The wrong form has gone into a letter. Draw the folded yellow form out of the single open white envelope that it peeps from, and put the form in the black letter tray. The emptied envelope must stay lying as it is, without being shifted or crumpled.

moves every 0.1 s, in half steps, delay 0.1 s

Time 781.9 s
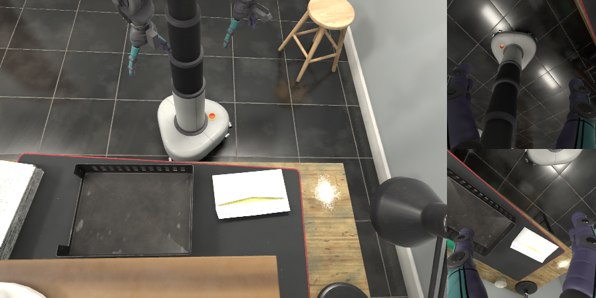C566 R467622356500600500569500573083t500450596i508549597m492549597e463525363 L518624381500600500431500427083t500550596i508451597m492451597e552565422

hold
R512492489501520495500 L506494490496504498500
R531482470505550488500 L516486472489510493500
R543476459508568482500 L521480460482514489500
R549474458507572480500 L522478457481516490500
R549474458508572482500 L522480457482516489500
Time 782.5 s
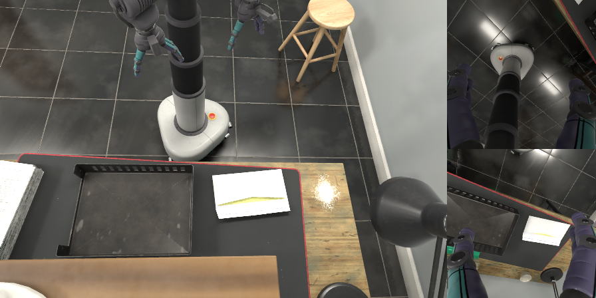C566 R475618349511599502591489541083t500450596i508549597m492549597e455524362 L522621374505599490426497433083t500550596i508451597m492451597e552563421

R549474458508572482500 L524480458482516489500
R548476459507574480500 L524480458482514489500
R547476457507574480500 L523480459482514489500
R548474459508572482500 L523480459482516489500
R548474459508572482500 L524480458481516490500
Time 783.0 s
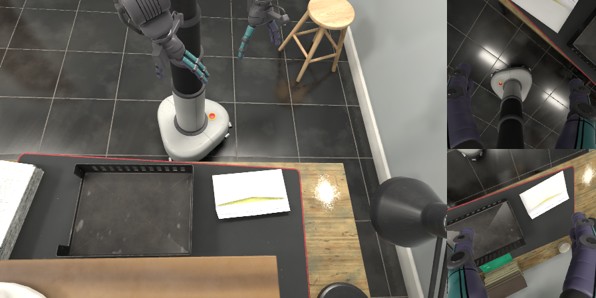C566 R488612337528596495592472472083t500450596i508549597m492549597e452525361 L528616363512596473416495446083t500550596i508451597m492451597e550561421

R549474458507572480500 L524480458481516490500
R549476458507572480500 L523480459482514489500
R549476460508572482500 L522480457482514489500
R549474460506572483500 L523480459482516489500
R548474459505574481500 L523480459482516489500
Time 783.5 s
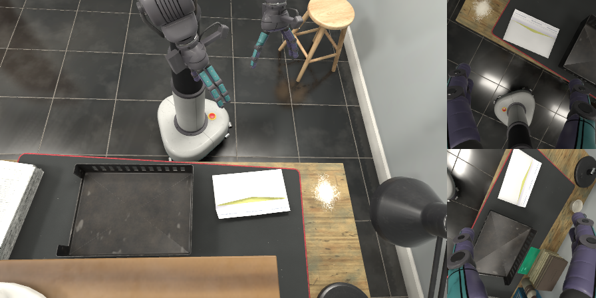C566 R502605325536591479546463420083t500450596i508549597m492549597e461525362 L535610350516588455409495459083t500550596i508451597m492451597e549561420

R549474458507574480500 L524480458481514490500
R550474459508572482500 L524480458481514490500
R549476460508572482500 L524480458481516488500
R548476459507574480500 L523480459482516489500
R549474458507574480500 L523480459482516489500
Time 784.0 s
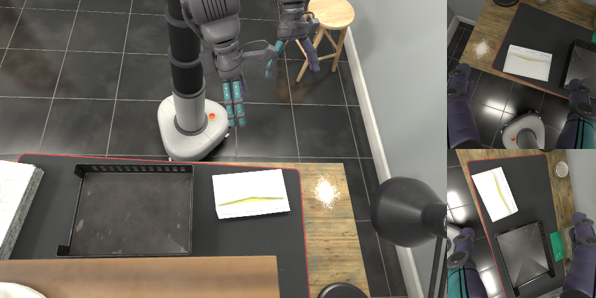C566 R516598313531587461477467408083t500450596i508549597m492549597e480528370 L542605338516577438403499474083t500550596i508451597m492451597e548562419

R551474457508572482500 L522482457481516490500
R552474458508572482500 L523480456481514490500
R546476464506566483500 L522482462483512491500
R536480470505556485500 L517486469486512492500
R531482473504548486500 L513486474489510493500
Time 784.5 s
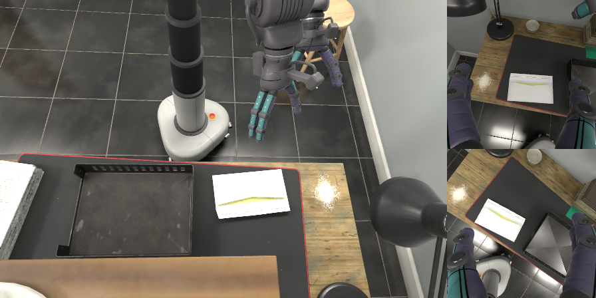C566 R529591302516586451421482441083t500450596i508549597m492549597e497544373 L548600327513564425401504487083t500550596i508451597m492451597e544567415

R525486479501538490500 L511490480492508493500
R515492489501520495500 L506496490
L501498497
hold
hold
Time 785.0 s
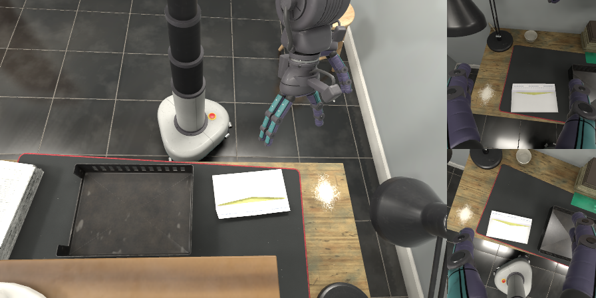C566 R533589298510586450409487460083t500450596i508549597m492549597e496554365 L549598323511560421401508491083t500550596i508451597m492451597e539569413

hold
hold
R498502501 L500502500
R498506501e502508503 L501506502e503508501
R500514500e501518502 L499514503e504516502
R500520500e500522500 L500520500e501522502
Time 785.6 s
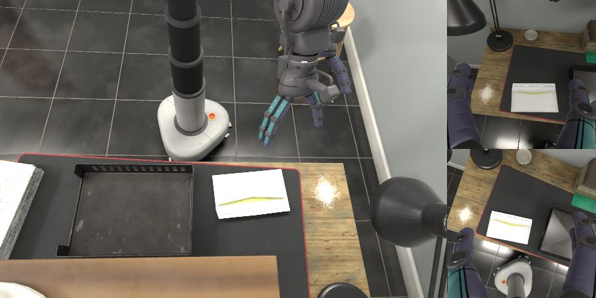C566 R533590298510586450409488460083t500450596i508549597m492549597e496555365 L550599324512560421401508491083t500550596i508451597m492451597e539570413

R500526500e498526501 L500526500e500526500
R498532501e500532500 L498532501e500532500
R498538501e501536502 L500536500e500538500
R501542502e501538502 L500542500e500540500
R501544502e501538502 L500544500e500540500
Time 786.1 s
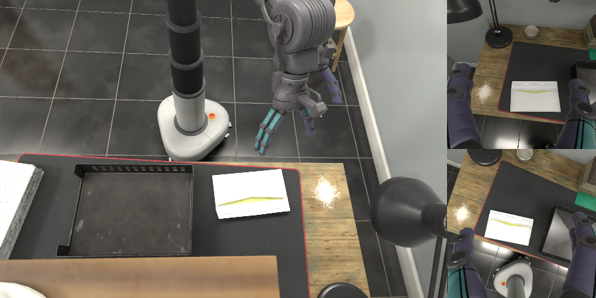C566 R533599298510586450409488460083t500450596i508549597m492549597e496563365 L550608324512560421401508491083t500550596i508451597m492451597e539579413

R498542501e501538502 L498542501e500540500
R498538501e500540500 L498540501e500540500
R500540500e500542500 L500540500e500542500
R500538500e500538500 L500536500e500538500
R500534500e500536500 L500534500e501534502
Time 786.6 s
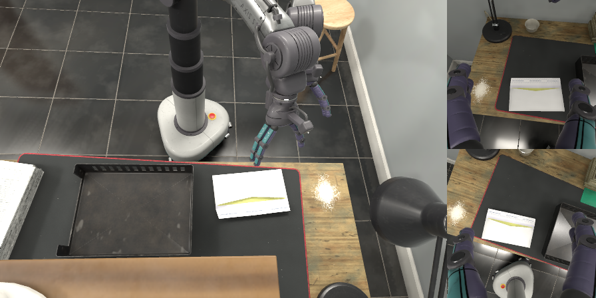C566 R533611298510586450409487460083t500450596i508549597m492549597e496574365 L550620323512560421401508491083t500550596i508451597m492451597e539590413

R498532501e500534500 L500534500e503534501
R498536501e500536500 L498536501e501538502
R500536500e500538500 L498536501e503538501
R500536500e500536500 L500536500e500536500
R501532502e500534500 L500534500e500534500
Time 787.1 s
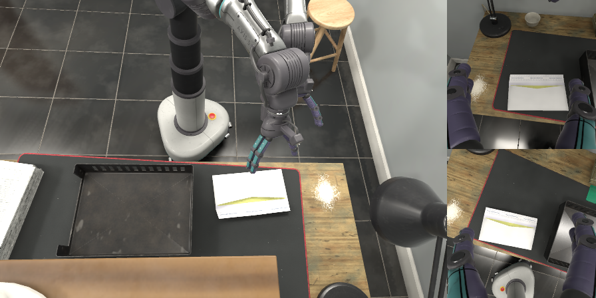C566 R533621298510586450409488460083t500450596i508549597m492549597e496584365 L549630323511560421401508491083t500550596i508451597m492451597e539600413

R500532500e497536499 L500534500e503534501
R498536501e500536500 L500534500e503536501
R498538501e501538502 L500536500e501538502
R500536500e500538500 L500538500e501538502
R500534500e500536500 L500534500e501534502
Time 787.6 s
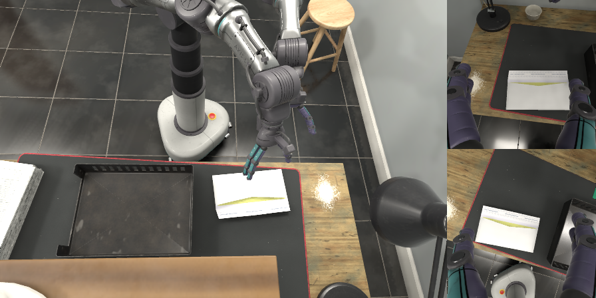C566 R533631298510586450409488460083t500450596i508549597m492549597e496594365 L550640323512560421401508491083t500550596i508451597m492451597e539610413

R500534500e500534500 L498534501e501534502
R501534502e500532500 L498534501e503534501
R498532501e500532500 L500532500e500532500
R498534501e500536500 L500534500e500534500
R500536500e500540500 L500536500e501538502
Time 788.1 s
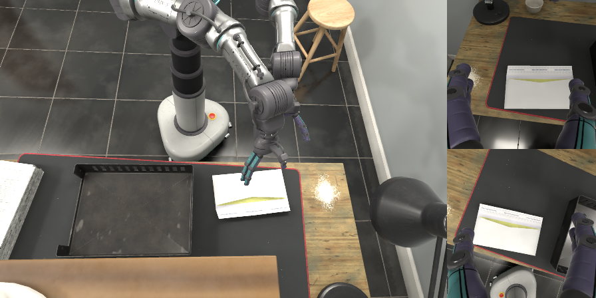C566 R533641298510586450409488460083t500450596i508549597m492549597e496604365 L550650323512560421401508491083t500550596i508451597m492451597e539619413

R500534500e500536500 L500534500e503536501
R501534502e500534500 L500534500e501534502
R498536501e500536500 L500536500e501536502
R498538501e500538500 L500538500e503538501
R500540500e500540500 L500540500e503540501
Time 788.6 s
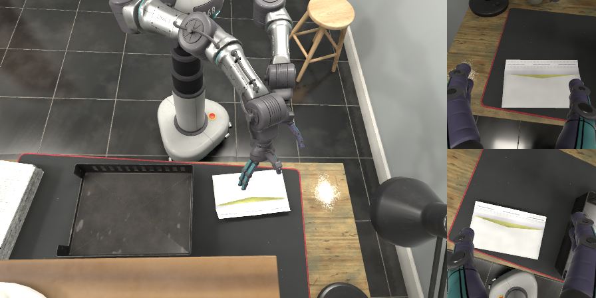C566 R533651298510586450409488460083t500450596i508549597m492549597e496614365 L550660323512560421401508491083t500550596i508451597m492451597e539630413

R500536500e500538500 L500536500e503538501
R500534500e500536500 L500534500e501536502
R500534500e500534500 L498534501e501534502
R500530500e500532500 L498532501e501530502
R498528501e498530501 L500528500e500528500
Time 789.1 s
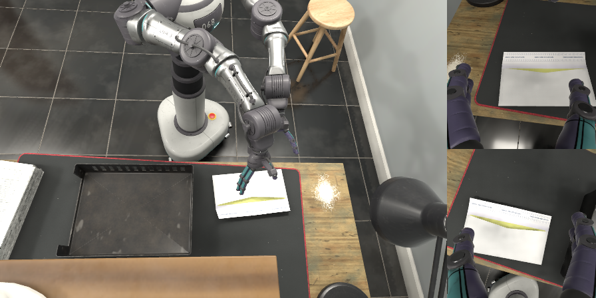C566 R533661298510586450409488460083t500450596i508549597m492549597e496624365 L549670324511560421401508491083t500550596i508451597m492451597e539640413

R499536503e498536501 L500534500e500536500
R500542500e500542500 L500542500e501544502
R500538500e500538500 L500538500e503538501
R501536502e501536502 L500536500e501536502
R500534500e500536500 L500536500e501536502
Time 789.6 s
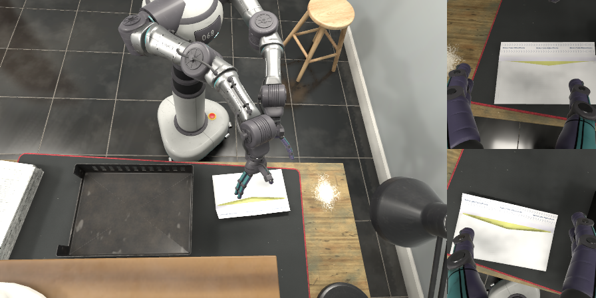C566 R533671298510586450409488460083t500450596i508549597m492549597e496634365 L550680323512560421401508491083t500550596i508451597m492451597e539650413

R500530500e500534500 L500532500e501532502
R498532501e500532500 L500530500e503532501
R498536501e498536501 L498534501e503536501
R500538500e500540500 L500538500e501540502
R500536500e500538500 L500536500e500538500
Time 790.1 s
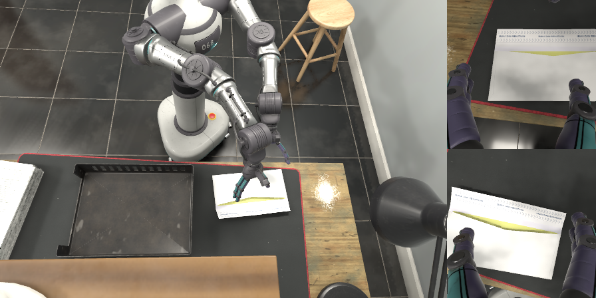C566 R533681298510586450409488460083t500450596i508549597m492549597e496644365 L549690324511560421401508491083t500550596i508451597m492451597e539660413

R500532500e500536500 L500532500e500534500
R500526500e497532499 L500528500e501530502
R501520502e497528499 L498522501e503526501
R498514501e497520499 L498514501e503518501
R498508501 L500506500
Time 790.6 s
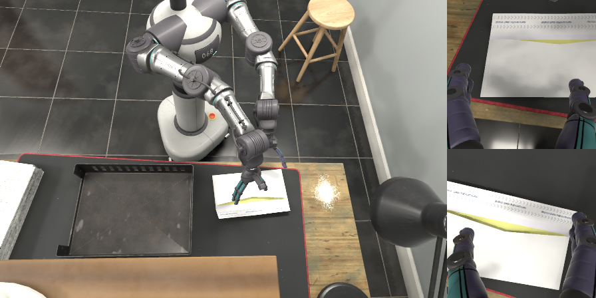C566 R533688298510586450409488460083t500450596i508549597m492549597e496653365 L549697324511560421401508491083t500550596i508451597m492451597e539669413

R500502500
hold
hold
hold
R488524491499500505500 L501518502498500501500
R475546480497500511500 L501536502
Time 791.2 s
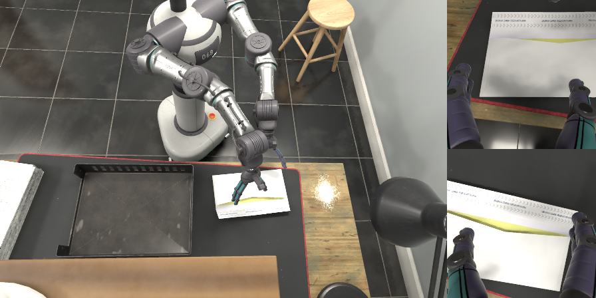C566 R533689298510586450409488460083t500450596i508549597m492549597e496654365 L549698323512560421401508491083t500550596i508451597m492451597e539670413

R474554478498502513500 L500536500497500499500
R477550481497502511500 L500528500
R485540490 L500520500
R495530499501500502500 L500512500498500501500
R498522501 L500510500
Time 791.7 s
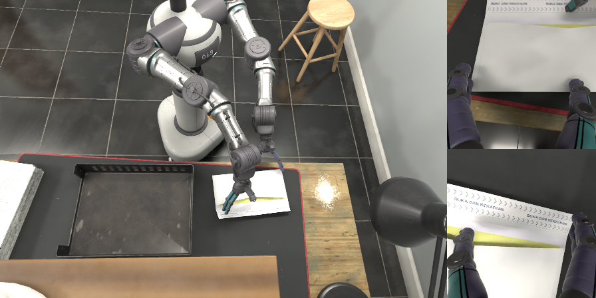C566 R527701293502585448411478461083t500450596i508549597m492549597e496661362 L550706323512559420401507491083t500550596i508451597m492451597e539674413

R498514501 L500510500
R499512503 L498508501499500498500
R501510502501500502500 L499506503
L501504502
hold
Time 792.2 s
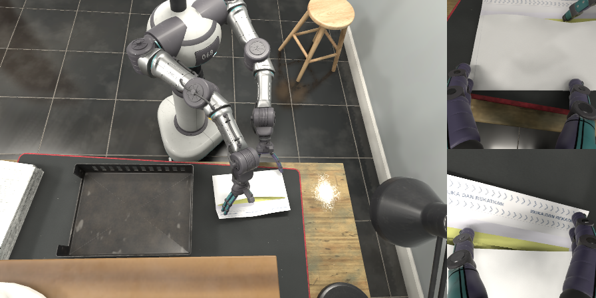C566 R527706294502586449411478461083t500450596i508549597m492549597e496663362 L550708324512558419401507491083t500550596i508451597m492451597e539675413

hold
R500502493495500499500 L500502500
R502502483489498497500
R501502478488496495500
R501502478488496495500
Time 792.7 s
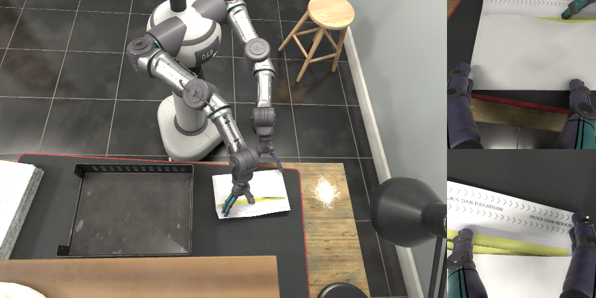C566 R527706292503584446411478461083t500449596i508549597m492549597e496664362 L550708324512558419401507491083t500550596i508451597m492451597e539676413

R501502478486498496500t500502501
R503502477484498496500
R503502477484496496500
R502502480486496496500t500503501
R500502488492498498500
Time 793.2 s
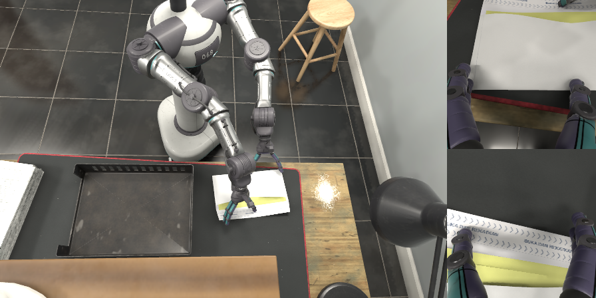C566 R528706286509576436411478461083t500448595i508549597m492549597e495666360 L550708324512558419401507491083t500550596i508451597m492451597e539676413

Rt500503501 Lt500499500
R499502498t500504502
hold
Lt500499501
hold
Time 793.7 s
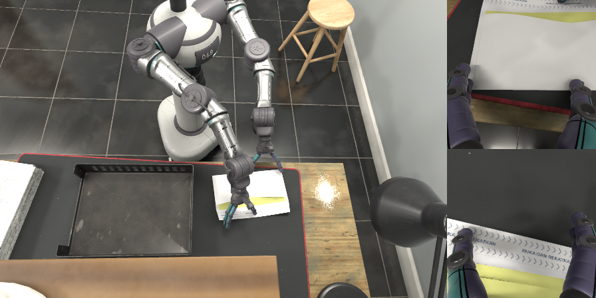C566 R528706284511574433411478461083t500449596i508549597m492549597e494666360 L550708324512558419401507491083t500550596i508451597m492451597e539676413

R500494500t500504502
R499486503501502502500
R497486518510504506500t500501500
R495490535521506509500t500498499
R495494542527506510500
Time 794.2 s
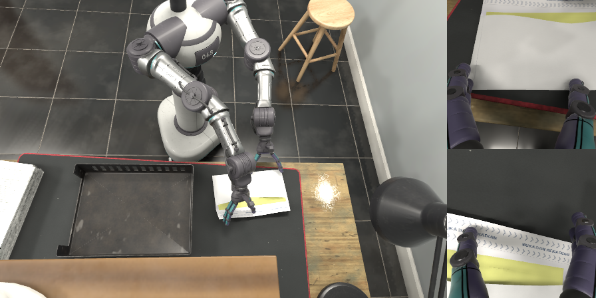C566 R528704287508577437411477461083t500452597i508549597m492549597e495665361 L550708324511558419401507491083t500550596i508451597m492451597e539675413

R495498540526506508500
R498506524516504504500
R498512508
R498512501501500502500 Lt500499500
R502510499
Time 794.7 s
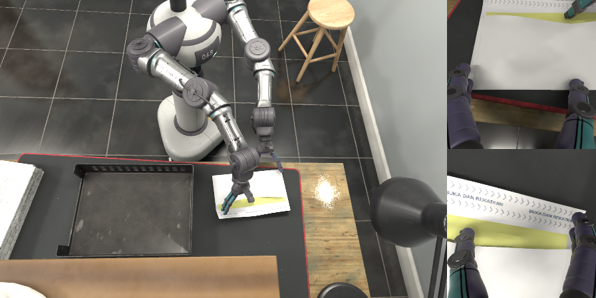C566 R526705294502586449410479461083t500450596i508549597m492549597e496662362 L550708324511558419401507491083t500550596i508451597m492451597e539675413

R501506490495498499500
R502502483489498497500
R501502478486498496500
R500502477486498496500t500501500
R500502477485496495500
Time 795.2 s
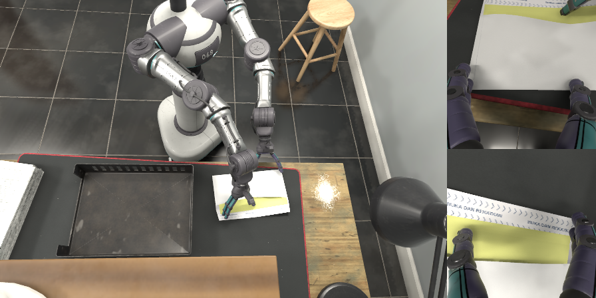C566 R527706290505582443411478461083t500449596i508549597m492549597e495664361 L550708324511558419401507491083t500550596i508451597m492451597e539676413

R503502477485496495500t500502501
R503502477485496495500
R501502478486498496500t500502501
R500502488492498498500t500503501
R500502496
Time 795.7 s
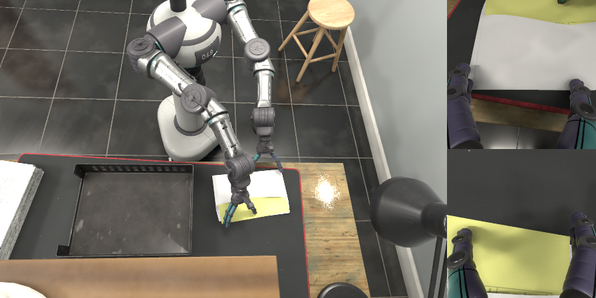C566 R528706285510574434411477461083t500448595i508549597m492549597e494666360 L550708324511558419401507491083t500550596i508451597m492451597e539676413

R499502498498500501500t500503501
Rt500503501
hold
R500500500t500504502
R500492500
R498484501502502499500
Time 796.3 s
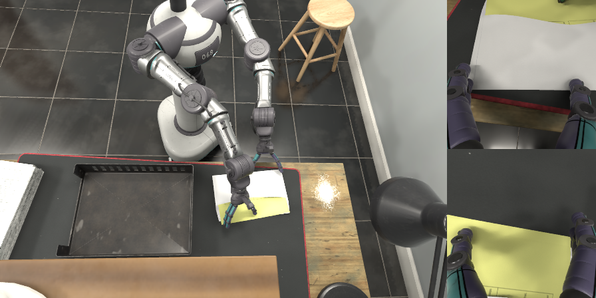C566 R528706284511574433411477460083t500450596i508549597m492549597e494666360 L550708324511558419401507491083t500550596i508451597m492451597e539676413

R500486512510506497500t500501500
R501494522519508493500t500498499
R502502527524510493500
R502504527524510493500
R502504527523510491500
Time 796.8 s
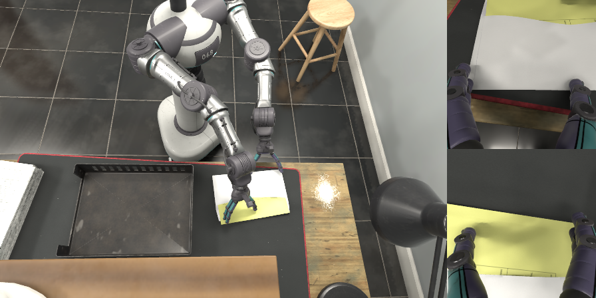C566 R528704288510581442408486463083t500451596i508549597m492549597e494663360 L550708324511558419401507491083t500550596i508451597m492451597e539676413

R502506527523510491500 Lt500498501
R501512518514506496500
R500516504504502500500
R500514500
R499510498
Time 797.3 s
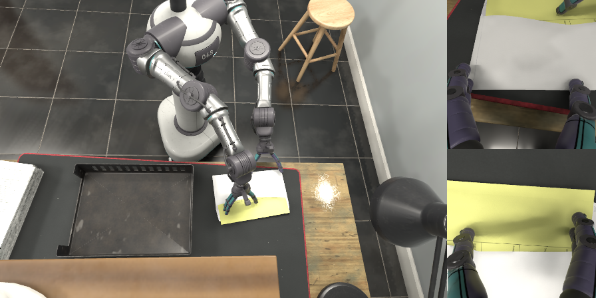C566 R529707294511588454405495468083t500450596i508549597m492549597e494663360 L550708324511558419401507491083t500550596i508451597m492451597e539676413

R502506492494500497500
R502504483486502496500
R503504477482502497500 Lt500499501
R503502477482502497500
R502502476482502497500
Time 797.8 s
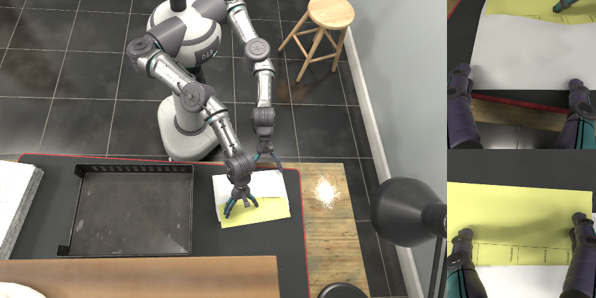C566 R529708291513584447405495469083t500449596i508549597m492549597e494664360 L550708324511558419401507491083t500550596i508451597m492451597e539676413

R502504476481502495500
R501504478479502496500 Lt500499500
R501504478477502497500
R503504477478502494500t500502501m500501500
R501504478479502496500
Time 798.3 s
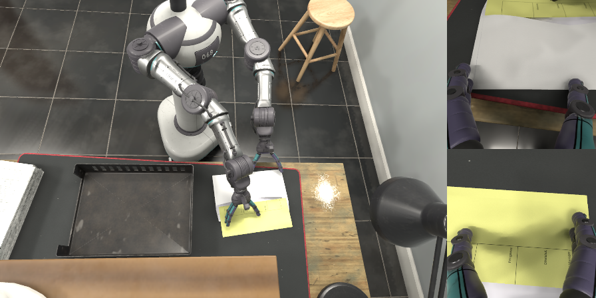C566 R530708284515572432404494472083t500448595i508549597m492549597e495668360 L550708324511558419401507491083t500550596i508451597m492451597e539676413

R501504486487500498500
hold
R499502498498500501500t500503502 Lt500499500
Rm500499500
hold
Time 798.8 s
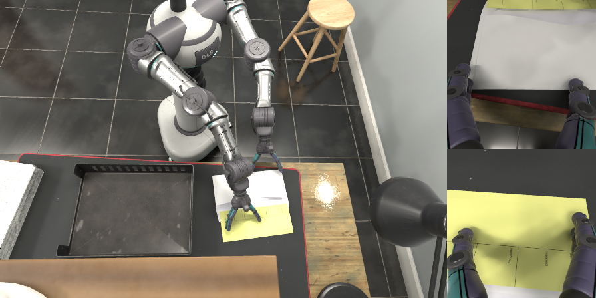C566 R530708281517564425404494473083t500449596i508549597m492550597e495670360 L550708324511558419401507491083t500550596i508451597m492451597e539676413

Rt500501500i500495500m500496500
Rt500502499i500491501m500492501 L500502500
Rt500510502i500478503m500480503
Rt500528506i500473502m500473503
Rt500536504i500474499m500473502
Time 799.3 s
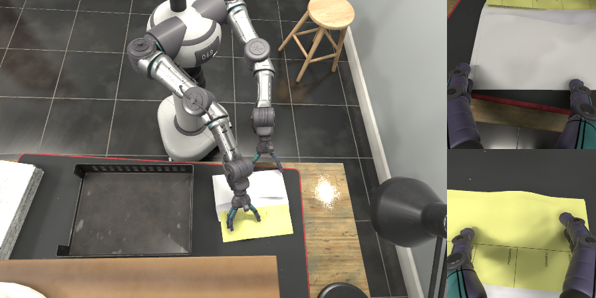C566 R530708281517564425404494473074t500453596i508534599m492542598e495670360 L550708324511558419401507491083t500550596i508451597m492451597e539676413

Rt500533501i500480497m500473499
Rt500529497m500474497
Rt500525492m500474495
Rt500515492m500475494
Rt500506495m500475493
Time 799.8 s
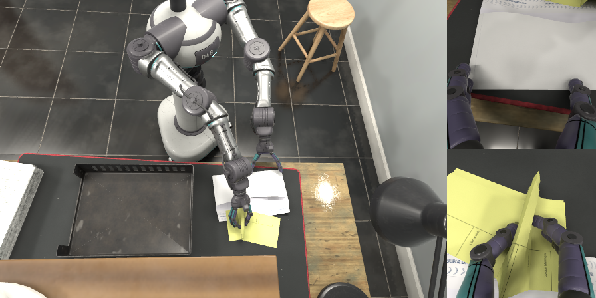C566 R530707281516564425404493473011t500495597i508513598m492522599e495670360 L550708324512558419401507491083t500550596i508451597m492451597e539676413

Rt500501498m500476491 Lt500500501
Rt500499500m500477490
Rm500478490
hold
Rm500482492
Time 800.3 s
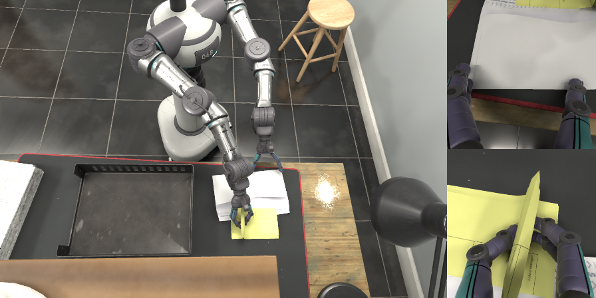C566 R530707281516564425404493473005t500494595i508510597m492510596e495670360 L550708324511558419401507491083t500550597i508451597m492451597e539675413

Lt500500499
hold
hold
R503500501
R503492501
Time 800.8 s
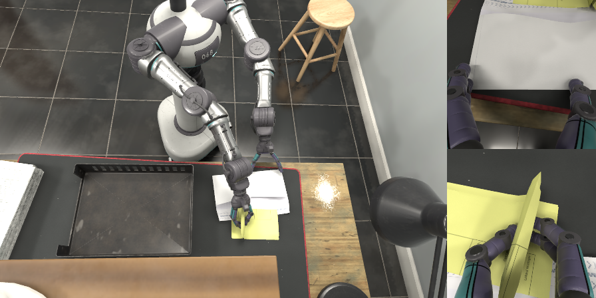C566 R530707281516564425404493473005t500493596i508510597m492508595e495670360 L550708324511558419401507491083t500550596i508451597m492451597e539676413

R500484500
R500478500
R500472500
R500466500
R500450500
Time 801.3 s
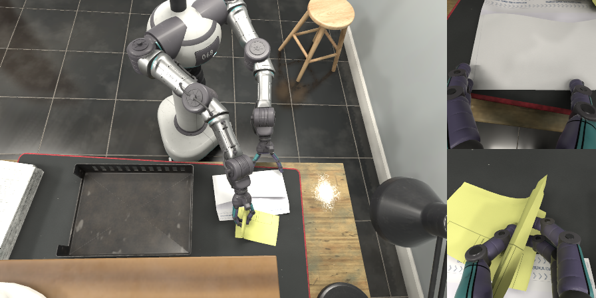C566 R530702281517564425404493473002t500492596i508510597m492501593e495667361 L550708324511558419401507491083t500550596i508451597m492451597e539676413

R498434501
R494422501
R489416502
R484416500 Lt500500501
R479416500
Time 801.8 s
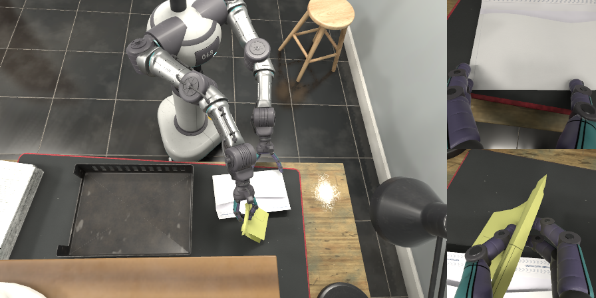C566 R528682281517564425404493473002t500492596i508510597m492500593e494656362 L550708324511558419401507491083t500550596i508451597m492451597e539676413

R478416501
R478424501
R487452501
hold
hold
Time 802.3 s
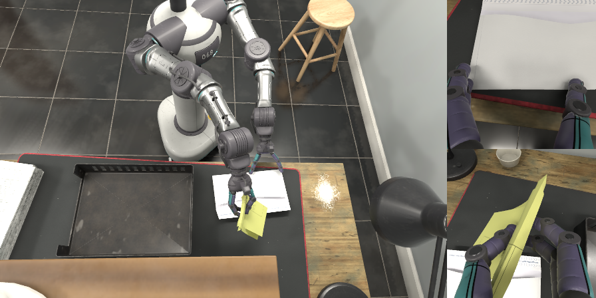C566 R524664282517564425404493473002t500492596i508510597m492500593e490647361 L550708324511558419401507491083t500550597i508451597m492451597e540675413

Lt500500499
hold
R494500501500502500500 Lt500499499
R465502504503506501500e508478530
R434504510504508500500 Lt500499500
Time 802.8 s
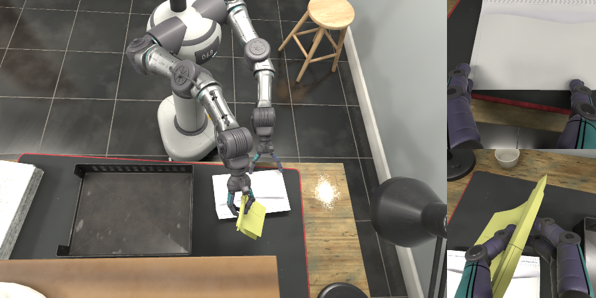C566 R522665282516565425404493474002t500492596i508510597m492500593e490646362 L550708324511558419401507491083t500550595i508451597m492451597e539676413

R414504515507510500500 L500496500
R403506517508512502500 L500488500
R399508517508512502500 L499474503
R398508520510512501500 L499456510t500500501
R400508519509514499500 L501450518
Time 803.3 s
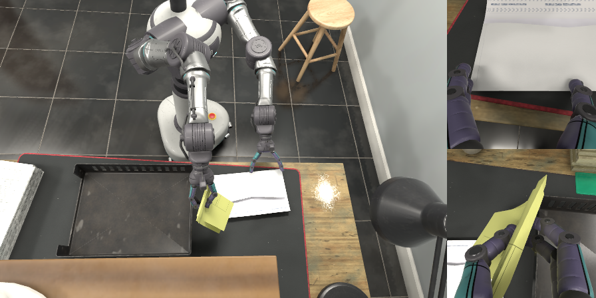C566 R497667286508570429402494483002t500492596i508510597m492500592e487633371 L550704324512558419401508491083t500550595i508451597m492451597e540674413

R399508517507514500500 L506452527
R400512514508514502500 L510456533
R401518513510512501500 L510460538
R406534509507510500500 L512464541
R412550505505508501500 L511464542
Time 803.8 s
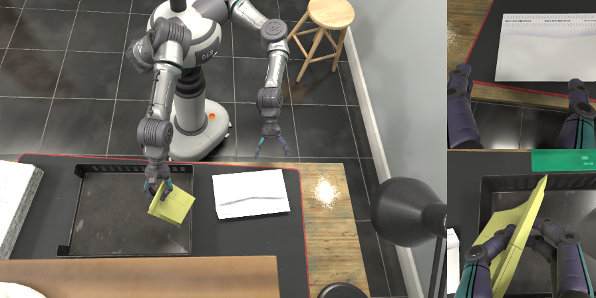C566 R470671290499575434400495495002t500492596i508510597m492500592e477624372 L552692332512558419401508491083t500550596i508451597m492451597e551663421

R424564500 L512464541
R434574494 L511464540
R444580491 L508472530
R450580490
R458568492 L501498502
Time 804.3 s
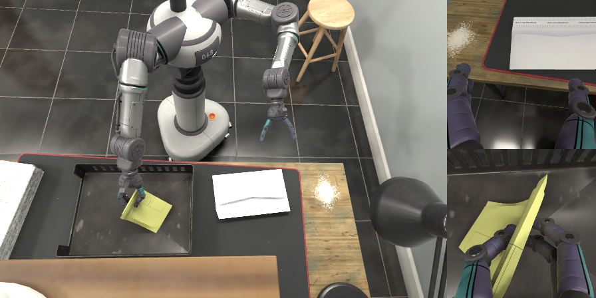C566 R451690289497577436400494497002t500491596i508510597m492500592e459624363 L555684342512558419401508491083t500550596i508451597m492451597e559656431

R471548494
R479534496
R482528497
R487520498
hold
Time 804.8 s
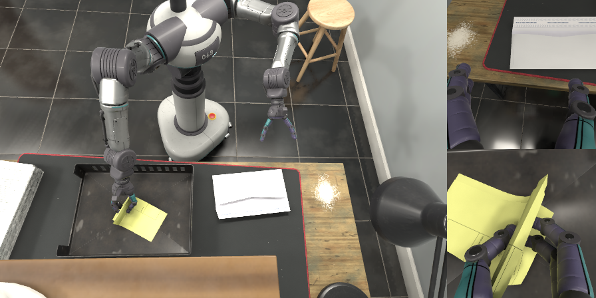C566 R444702288497577436400494497002t500491597i508510597m492500592e447630355 L555684342512558419401508491083t500550596i508451597m492451597e559655431

hold
Rt500503499i500498500m500496498
Rt500496499i500502500m500514505
Rt500491499i500506500m500521505
Rt500487499i500510500m500526504
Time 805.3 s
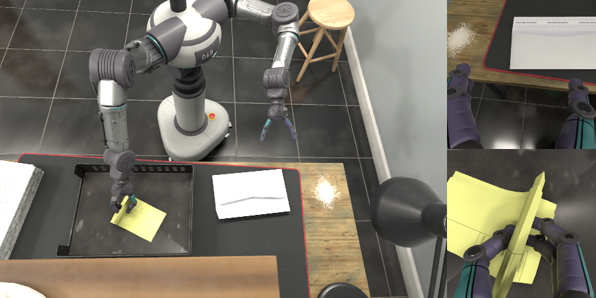C566 R444703288497577436400494497007t500489596i508511597m492506595e446631355 L555684342512558419401508491083t500550596i508451597m492451597e559655431

Rt500487500i500511500m500518501
Rt500490500i500511500
Rt500491500i500511500m500506499
Rt500491500i500511499m500507499
Rt500492500i500509500m500507500
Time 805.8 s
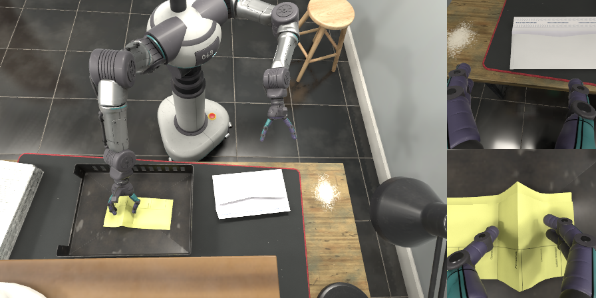C566 R444703288497577436400494497044t500472596i508526597m492528597e446631355 L555684342512558419401508491083t500550596i508451597m492451597e559655431

Rm500505500
Ri500503500
hold
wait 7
R500492500
R499484503
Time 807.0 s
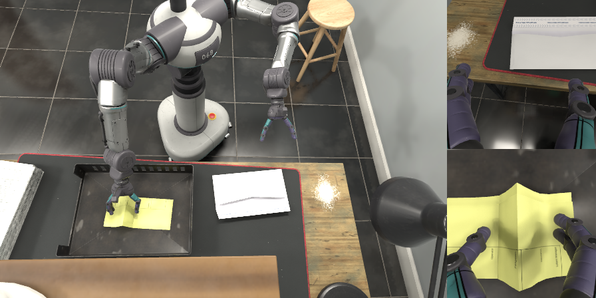C566 R444703288497577436400494497057t500466596i508534597m492534597e446631355 L555684342512558419401508491083t500550596i508451597m492451597e559655431

R500472504
R500464504
R501448509
R500428516
R501416525
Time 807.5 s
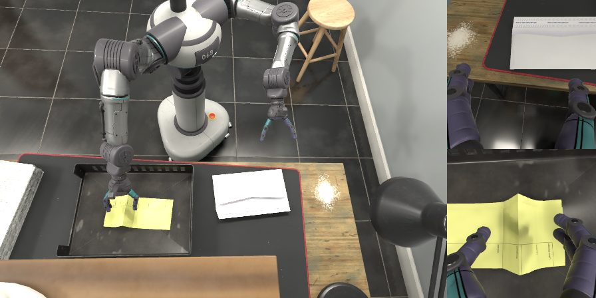C566 R444694289497576436400494497057t500466596i508534597m492534597e449626359 L555684342512558419401508491083t500550596i508451597m492451597e559655431

R500414532
R501416538
R503418545
R502440536
R500474516
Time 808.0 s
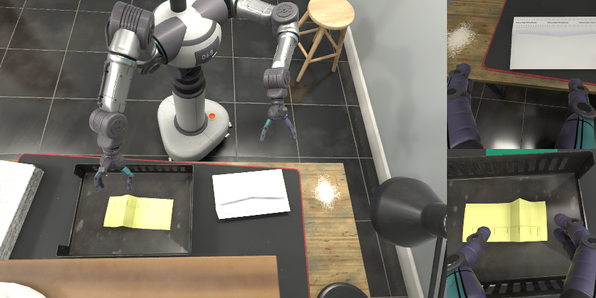C566 R444671298497576436400494497057t500466596i508534597m492534597e458616375 L555684342512558419401508491083t500550596i508451597m492451597e559655431

hold
hold
hold
hold
hold
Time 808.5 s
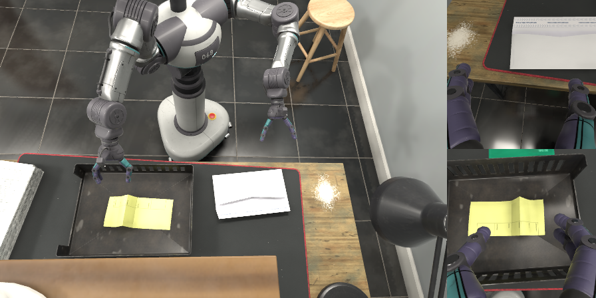C566 R444668300497576436400494497057t500466596i508534597m492534597e459615378 L555684342512558419401508491083t500550596i508451597m492451597e559655431

hold
hold
hold
hold
hold
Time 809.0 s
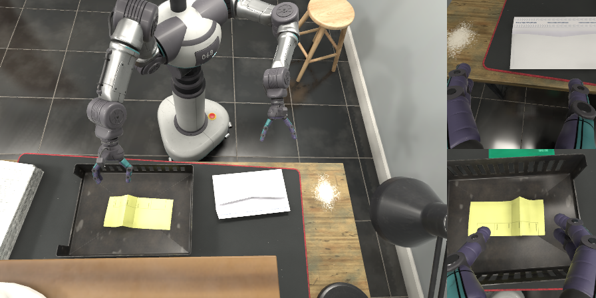C566 R444668300497576436400494497057t500466596i508534597m492534597e459615378 L555684342512558419401508491083t500550596i508451597m492451597e559655431

done
